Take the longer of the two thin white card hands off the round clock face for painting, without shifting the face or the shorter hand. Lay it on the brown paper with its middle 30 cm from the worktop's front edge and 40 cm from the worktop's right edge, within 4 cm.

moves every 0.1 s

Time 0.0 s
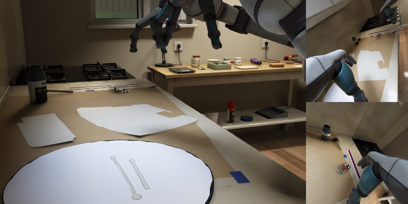C514 R495531586500600500412500547119t521486652i530630654m506630655e603504648 L522515455500600500588500453119t521514652i530370654m506370654e583533364

hold
Li499500500m500502500
Li497500500m500524498
Li494500500m500554482
Li493500499m502565454
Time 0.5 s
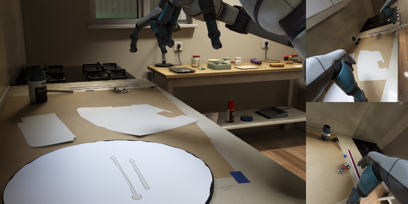C514 R495531586500600500412500547119t521486652i530630654m506630655e603504648 L522515455500600500588500453101t521514652i525371653m506413643e583533364

R500500500 Lm503546449
Lm502519465
hold
Lm500502492
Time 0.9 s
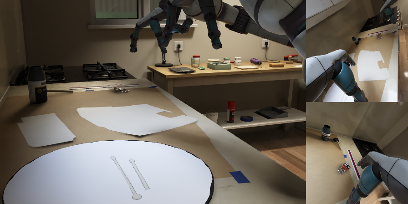C514 R495531586500600500412500547119t521486652i530630654m506630655e603504648 L522515455500600500588500453084t521514652i522374654m508445598e583533364

Li499501500m500501494
L498500496500499500500t500497501i500504501
L496500489500497500500t500493501i500506500
L494500479500495501500t500490501i500507499
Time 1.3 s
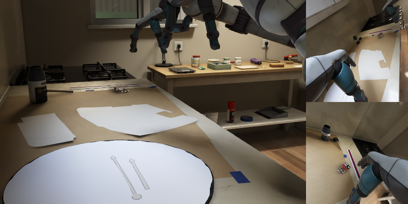C514 R495531586500600500412500547119t521486652i530630654m506630655e603504648 L521515452500600500590500456074t522508653i522382656m508446593e584534363

L492501471500494501500t500490501i500507499
L489502462500492502500t500490500i500508499
L485503454500490502500t500490500i500509500
L484504449500488502500t500490500i500510496e525509490
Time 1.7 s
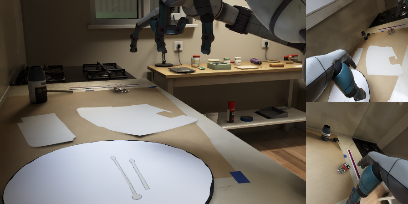C514 R495531586500600500412500547119t521486652i530630654m506630655e603504648 L515516435498600501594502467055t522495653i522394654m508446593e592538360

L484507448499488502500t500491499i501510490e526508492
L484509449499488502500t500490494i502510485e526508492
L484510449499488502500t501490487i502509485
L484513449499488502500t502490483i502508491
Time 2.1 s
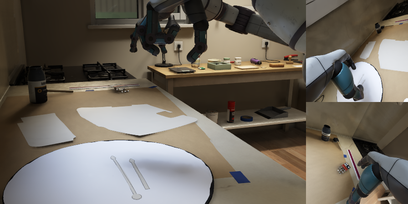C514 R495531586500600500412500547119t521486652i530630654m506630655e603504648 L509520413496600500599504484034t523481644i524408637m508446593e602541357

L484515450499488502500t502493486i502509496
L485518451499488502500t501493492i501510499e524507495
L485520452499488503500t500492497i500505500
L485523453499488503500t500491499i501505500
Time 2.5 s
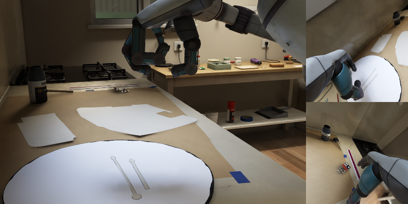C514 R495531586500600500412500547119t521486652i530630654m506630655e603504648 L502528392494600499600506502020t524472633i526417635m508446593e611544355

L485526454499488503500t500493500i500503500
L486530457499488502500t500498500
L487533459500488502500t500499500e520505498
L488533463500488503500t500498500e520503498
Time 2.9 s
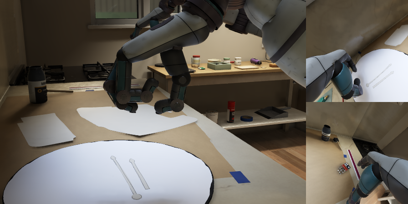C514 R495531586500600500412500547119t521486652i530630654m506630655e603504648 L496541374492600498598508519013t524467633i526420635m508446593e619548354

L490531468499490503500t500499500
L492527476499492502500t500498499i500503499m500500499
L493521482499494502500t500499500i500500501m500499500
L496515488499495501500t500498500i500501500
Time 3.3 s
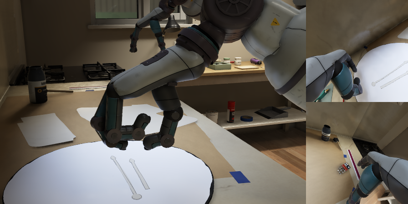C514 R495531586500600500412500547119t521486652i530630654m506630655e603504648 L493552364490599496595510530011t524465633i526421635m508446592e624549354

L498508494i500499500m500500501
L499503499500499501500
hold
hold
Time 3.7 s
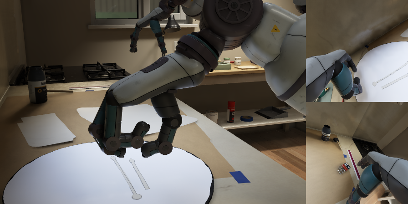C514 R495531586500600500412500547119t521486652i530630654m506630655e603505648 L493553363490599496594511531010t524464633i526421635m508446593e625550354

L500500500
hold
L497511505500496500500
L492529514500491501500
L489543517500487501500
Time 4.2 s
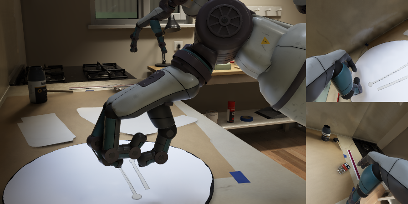C514 R495531586500600500412500547119t521486652i530630654m506630655e603504648 L491561366489599495591512539010t524464633i526421635m508446593e625550354

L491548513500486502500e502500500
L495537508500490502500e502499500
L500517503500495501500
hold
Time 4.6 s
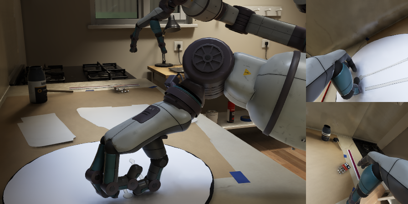C514 R495531586500600500412500547119t521486652i530630654m506630655e603504648 L489573369488599493585513550010t524464633i526421635m508446593e625550354

hold
hold
hold
L480501505500499500500
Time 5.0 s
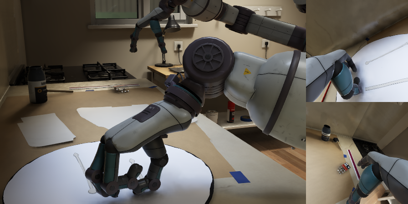C514 R495531586500600500412500547119t521486652i530630654m506630655e603504648 L489573369488599493585513551010t524464633i526421635m508446593e625550354

L463501509
L469501508499499500500
R499502500
R502499500
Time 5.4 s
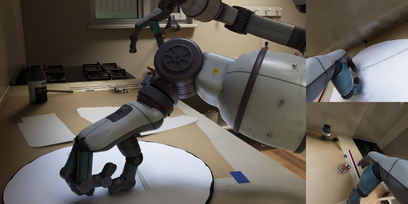C514 R495531586501600500412501547119t521486652i530630654m506630655e603504648 L478573371489599493585513551010t524463633i526421635m508446593e615548355

L502497499
L501499499500500500500
R498501500
L497500501
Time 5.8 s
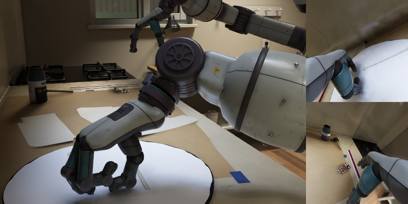C514 R495531586500600500412500547119t521486652i530630654m506630655e603504648 L479573371489599493585513551010t524463633i526421635m508446593e615548355

L488497502500499500500e488492501
L476495504
R500500501 L469500506500498500500
R499501501 L470505506501498500500
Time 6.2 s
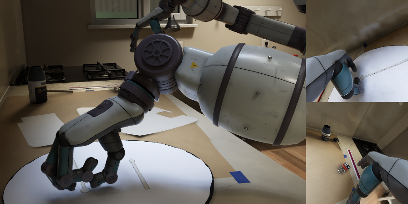C514 R495531586500600500412500547119t521486652i530630654m506630655e603504648 L469572373489599493584513553010t524463633i526421635m508446593e606545356

L481505503
hold
hold
R501499500
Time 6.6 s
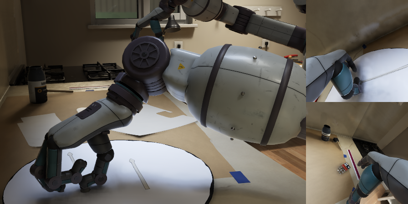C514 R495531586500600500412500547119t521486652i530630654m506630655e603504648 L466573374489599493583513554010t524463633i526421635m508446593e602544357

hold
hold
hold
R500500500
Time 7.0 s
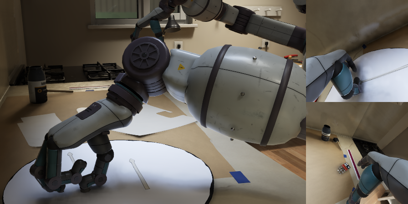C514 R495531586500600500412500547119t521486652i530630654m506630655e603504648 L466573374489599493583513554010t524463633i526421635m508446593e602544357

hold
L501500499
hold
hold
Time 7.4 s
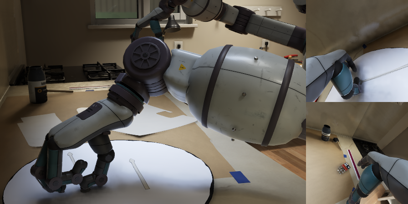C514 R495531586500600500412500547119t521486652i530630654m506630655e603504648 L466573373489599493583513554010t524463633i526421635m508446593e602544357

hold
L499501501
L499502502499500500500
L499503501
L499504499
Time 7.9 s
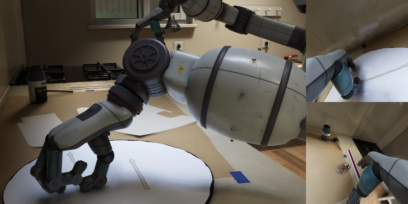C514 R495531586500600500412500547119t521486652i530630654m506630655e603504648 L466574374489599492583513554010t524463633i526421635m508446593e602544357

L498505498
L498505498
L500500500
hold
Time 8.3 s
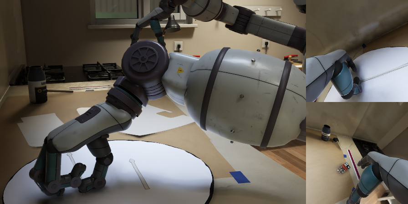C514 R495531586500600500412500547119t521486652i530630654m506630655e603504648 L465574373489599493583513554009t524463633i526421635m508446593e602544357

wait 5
L500501500t500501501
hold
L500502500
L500502501
L500502506
L500502513
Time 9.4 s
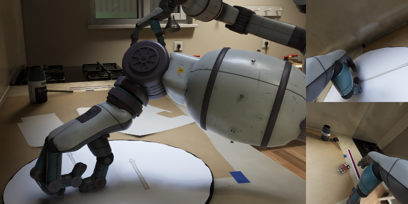C514 R495531586500600500412500547119t521486652i530630654m506630655e603504648 L465575374489599493583513554009t524462633i526421635m508446593e602544357

L500502522
L500501528
L500501531t501502501
L500502531
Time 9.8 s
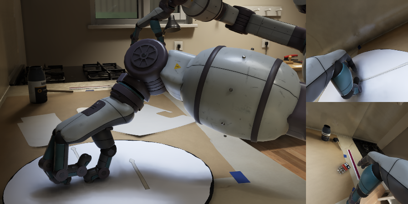C514 R495531586500600500412500547119t521486652i530630654m506630655e603504648 L466574385489599492583513554009t524462633i526421635m508446593e599544358

L500502532
L501501532
L500501532t501503502
L500501531
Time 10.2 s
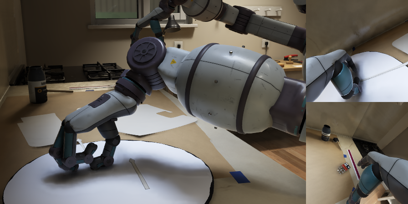C514 R495531586500600500412500547119t521486652i530630654m506630655e603504648 L466574398489599492583514554009t524463633i526421635m508446593e594542360

L500501531
L500502530
L500502526
L500501521
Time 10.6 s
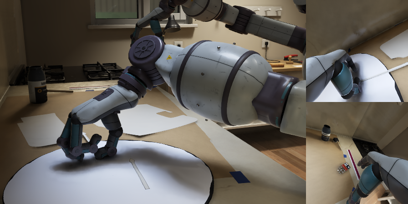C514 R495531586500600500412500547119t521486652i530630654m506630655e603504648 L466574410489599492583514554010t524463633i526421635m508446593e588541362

L500501514
L500501507
L500501503
hold
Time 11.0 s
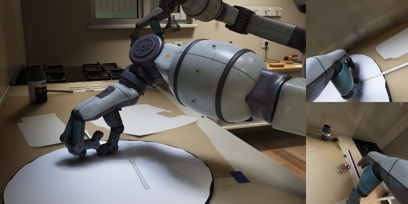C514 R495531586500600500412500547119t521486652i530630654m506630655e603504648 L466574414489599492583513554010t524463634i526421635m508446593e586540363

hold
hold
L499493502
L498486505501499499500
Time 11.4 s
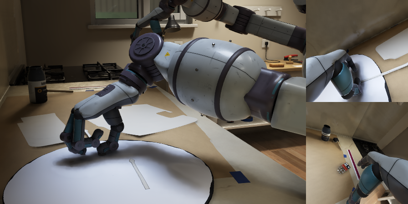C514 R495531586500600500412500547119t521486652i530630654m506630655e603504648 L466572414489599493583513554011t525465634i526421635m508446593e585540363

L496484517t500500499
L494488529501499498500
L493494537501500497500t500499499
L492498538502499497500
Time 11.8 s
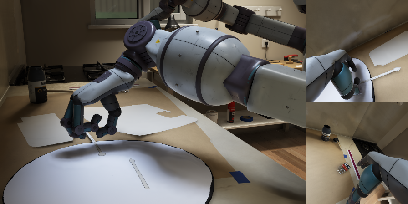C514 R495531586500600500412500547119t521486652i530630654m506630655e603504648 L464568426492600495583509555011t525464633i526421635m508446593e577536367

L492503538502499497500
L493506536502500498500
L495513527501500498500
L497517515501499498500
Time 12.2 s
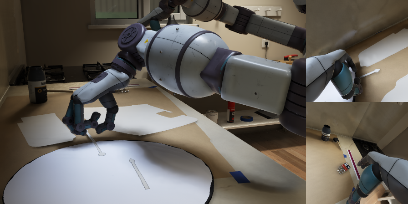C514 R495531586500600500412500547119t521486652i530630654m506630655e603504648 L461572440496600497583506556010t525464633i526421635m508446593e567532373

L498514506
L500508501
hold
L500501500
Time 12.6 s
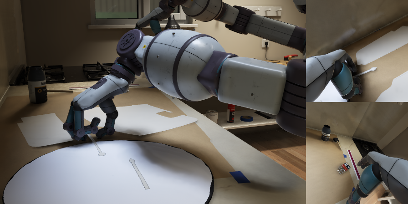C514 R495531586500600500412500547119t521486652i530630654m506630655e603504648 L461575441496600497583505556010t525464633i526421635m508446593e565532374

hold
hold
hold
hold
L501500500
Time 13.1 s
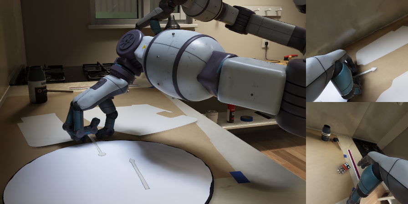C514 R495531586500600500412500547119t521486652i530630654m506630655e603504648 L461575441496600497583505556010t525464633i526421635m508446593e565532374

L502502500
L502504500
L501505500
hold
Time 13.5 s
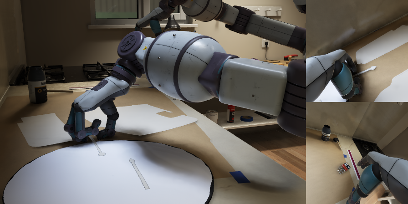C514 R495531586500600500412500547119t521486652i530630654m506630655e603504648 L462576441496600497583505556010t525464633i526421635m508446593e566532374

L500500500t499500500
hold
hold
hold
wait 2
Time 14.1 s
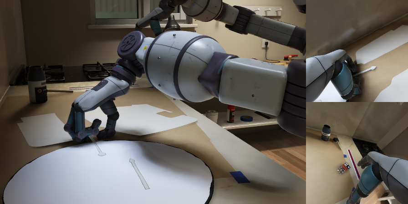C514 R495531586500600500412500547119t521486652i530630654m506630655e603504648 L462576441496600497583505556010t524463633i526421635m508446593e566532374

Lt500497500i500503500
Lt500496500i500505500
hold
Lt500497500i500505500
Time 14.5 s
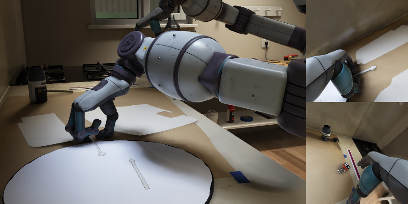C514 R495531586500600500412500547119t521486652i530630654m506630655e603504648 L462576441496600497583505556004t524460633i527425635m508446593e566532374

Li500505500
Lt500498500
Lt500497500i500505500
Lt500496500i500505500
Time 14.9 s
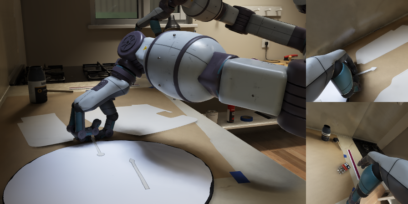C514 R495531586500600500412500547119t521486652i530630654m506630655e603504648 L462576441496600497582505556000t524457633i527431635m508446593e566532374

Lt500496500i500505500
Lt500496500i500503500
Lt500496500i500502500
Lt500499499i500501499m500500499
Lt501498498i501503498m500500497
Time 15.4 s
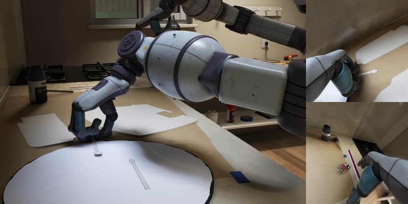C514 R495531586500600500412500547119t521486652i530630654m506630655e603504648 L462576441496600497583505556000t524454633i528434635m508446593e566532374

L499501499m500501496
L499498499t501498499i501504499m500500496
L500493500m500500496
L500489500m500500497
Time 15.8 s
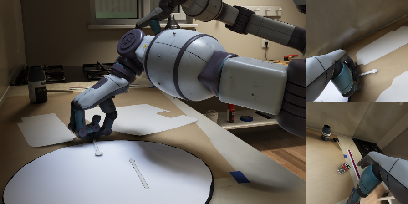C514 R495531586500600500412500547119t521486652i530630654m506630655e603504648 L462574441496600497582505556000t524453632i528436635m508446587e566532374

L500486500t500497499m500500497
L500488500i500502499m500499498
hold
hold
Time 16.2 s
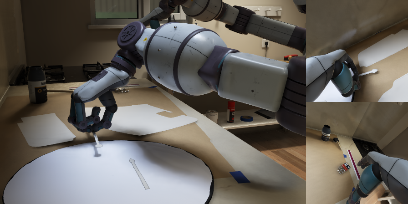C514 R495531586500600500412500547119t521486652i530630654m506630655e603504648 L462571441496600497583505556000t524453632i528436635m508445585e565531374

hold
hold
hold
L499500501
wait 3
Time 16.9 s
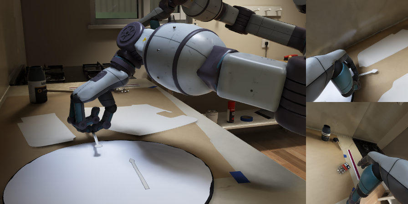C514 R495531586500600500412500547119t521486652i530630654m506630655e603504648 L461571441496600497582505556000t524453632i528436635m508445585e565531375

L496494509500503500500
L492488519500507500500
L487485533500510500500
L485485543500512500500
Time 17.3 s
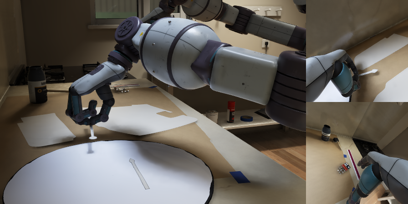C514 R495531586500600500412500547119t521486652i530630654m506630655e603504648 L458567448496600498587504549000t524453632i528436635m508445585e561528378

L485487549500514500500
L486489550501515500500
L487492551501514500500e476490523
L488494552501514501500
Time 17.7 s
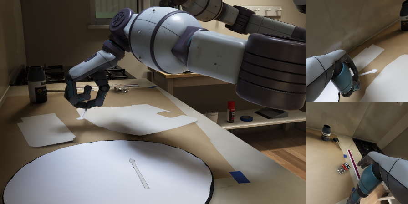C514 R495531586500600500412500547119t521486652i530630654m506630655e603504648 L452562469496600499595504530000t524453632i528436635m508445585e550522388

L489497553501514500500
L489497552500514500500
R500500500 L490498552500514501500
L491499552501514501500
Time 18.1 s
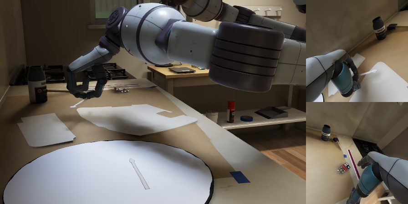C514 R495531586500600500412500547119t521486652i530630654m506630655e603504648 L448561491496600499599504510000t524453632i528436635m508445585e540517399

L492501552501514500500e481495527
L493503553501515500500e481498528
L494505553501515501500e482497529
L495506553501514501500e483498529
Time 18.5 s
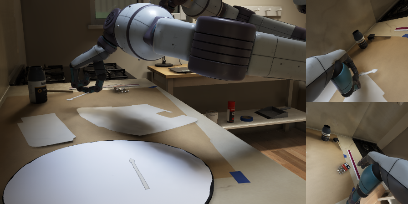C514 R495531586500600500412500547119t521486652i530630654m506630655e603504648 L444561514496600500599503489000t524453632i528436635m508445585e532515412

L497509552501514500500
L499511552501514500500
L502514550501514501500
L506518547501513501500e487507526
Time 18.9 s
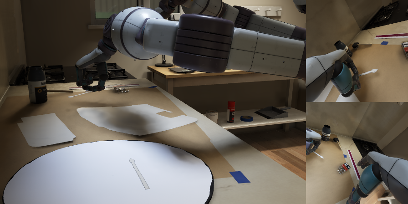C514 R495531586500600500412500547119t521486652i530630654m506630655e603504648 L444566536497600501595503469000t524453632i528436635m508445585e525514426

L509520539501512500500
L510519528501510500500
L508514515501506500500
L505508506501503500500
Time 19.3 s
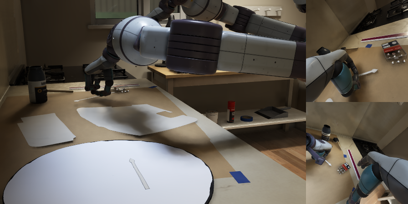C514 R495531586500600500412500547119t521486652i530630654m506630655e603504648 L448573549497600501590503456000t524453632i528436635m508445585e522517432

L502502502
hold
hold
hold
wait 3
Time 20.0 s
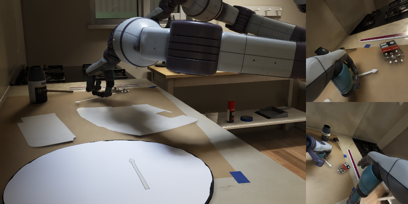C514 R495531586500600500412500547119t521486652i530630654m506630655e603504648 L448574550497600502589504455000t524453632i528436635m508445585e522517432

L499500499
hold
hold
hold
L500501500
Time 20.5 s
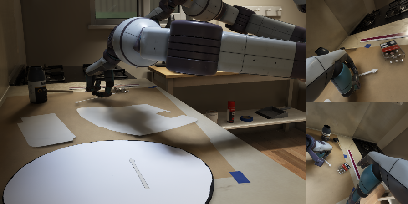C514 R495531586500600500412500547119t521486652i530630654m506630655e603504648 L448574549497600502589504455000t524453632i528436635m508445585e522517432

L499503500
L498505500
L499505500
L500505500
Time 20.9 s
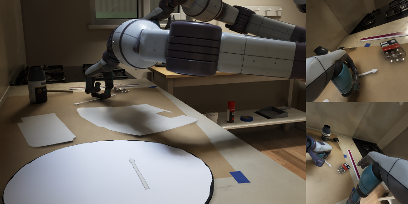C514 R495531586500600500412500547119t521486652i530630654m506630655e603504648 L448576549497600502589504455000t524453632i528436635m508445585e522518432

L500505500
L500505500
L500500500
hold
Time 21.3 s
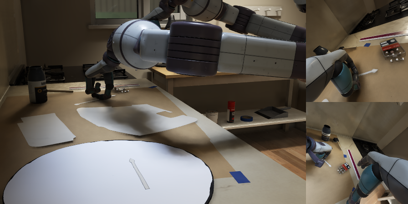C514 R495531586500600500412500547119t521486652i530630654m506630655e603504648 L448576549497600502589504455000t524453632i528436635m508445585e522518432

hold
hold
hold
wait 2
Lt501501500i500498500m500500502
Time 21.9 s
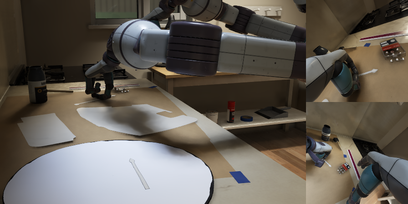C514 R495531586500600500412500547119t521486652i530630654m506630655e603504648 L448576549497600502589504455000t524453632i528436635m508445585e522518432

Lt500506501i498490500m500500503
Lt500510502i498485500m500498505
Lt500509501i498488501m500499504
Lt500507501
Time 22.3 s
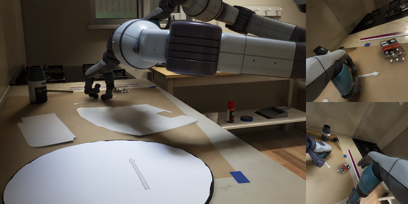C514 R495531586500600500412500547119t521486652i530630654m506630655e603504648 L448576549497600502589504455007t524460633i526423635m508444590e522518432

Lt500505500m500501502
Li500499500
L500498500m500501502
L500489499
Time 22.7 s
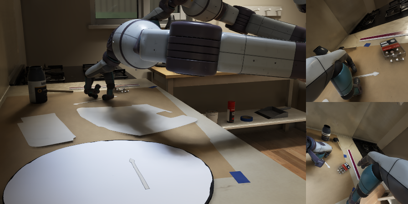C514 R495531586500600500412500547119t521486652i530630654m506630655e603504648 L448576549497600502589504455011t524465633i526421635m508445592e522518432

L500477497t500502500i499497500
L499464492t500505500i499494500
L499458486t500507500i499491500e506487491
L499462481e507491487
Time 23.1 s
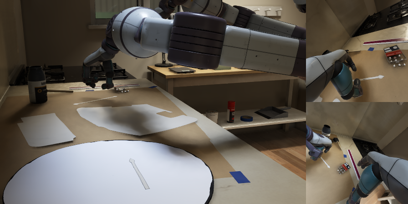C514 R495531586500600500412500547119t521486652i530630654m506630655e603504648 L447563546497600502589504455019t524470633i525415635m508446593e524513430

L499474481e507495486
L499486486
L499494492
hold
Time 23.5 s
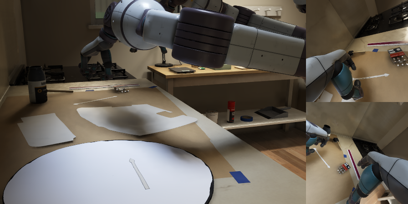C514 R495531586500600500412500547119t521486652i530630654m506630655e603504648 L447555540497600502589504455024t524472633i525411635m508446593e526511426

L500499500
hold
hold
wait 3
L500500501
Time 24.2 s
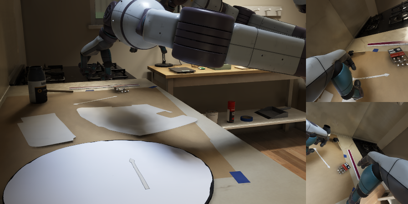C514 R495531586500600500412500547119t521486652i530630654m506630655e603504648 L447555540497600502589504455024t524472633i525411635m508446593e526511426

hold
hold
hold
hold
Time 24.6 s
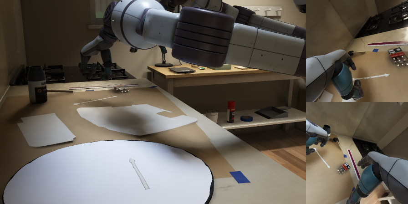C514 R495531586500600500412500547119t521486652i530630654m506630655e603504648 L447555540497600502589504455024t524472633i525411635m508446593e526511426

hold
hold
hold
hold
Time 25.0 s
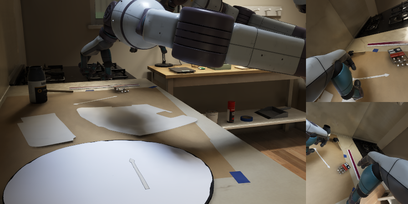C514 R495531586500600500412500547119t521486652i530630654m506630655e603504648 L447555540497600502589504455024t524472633i525411635m508446593e526511426

done
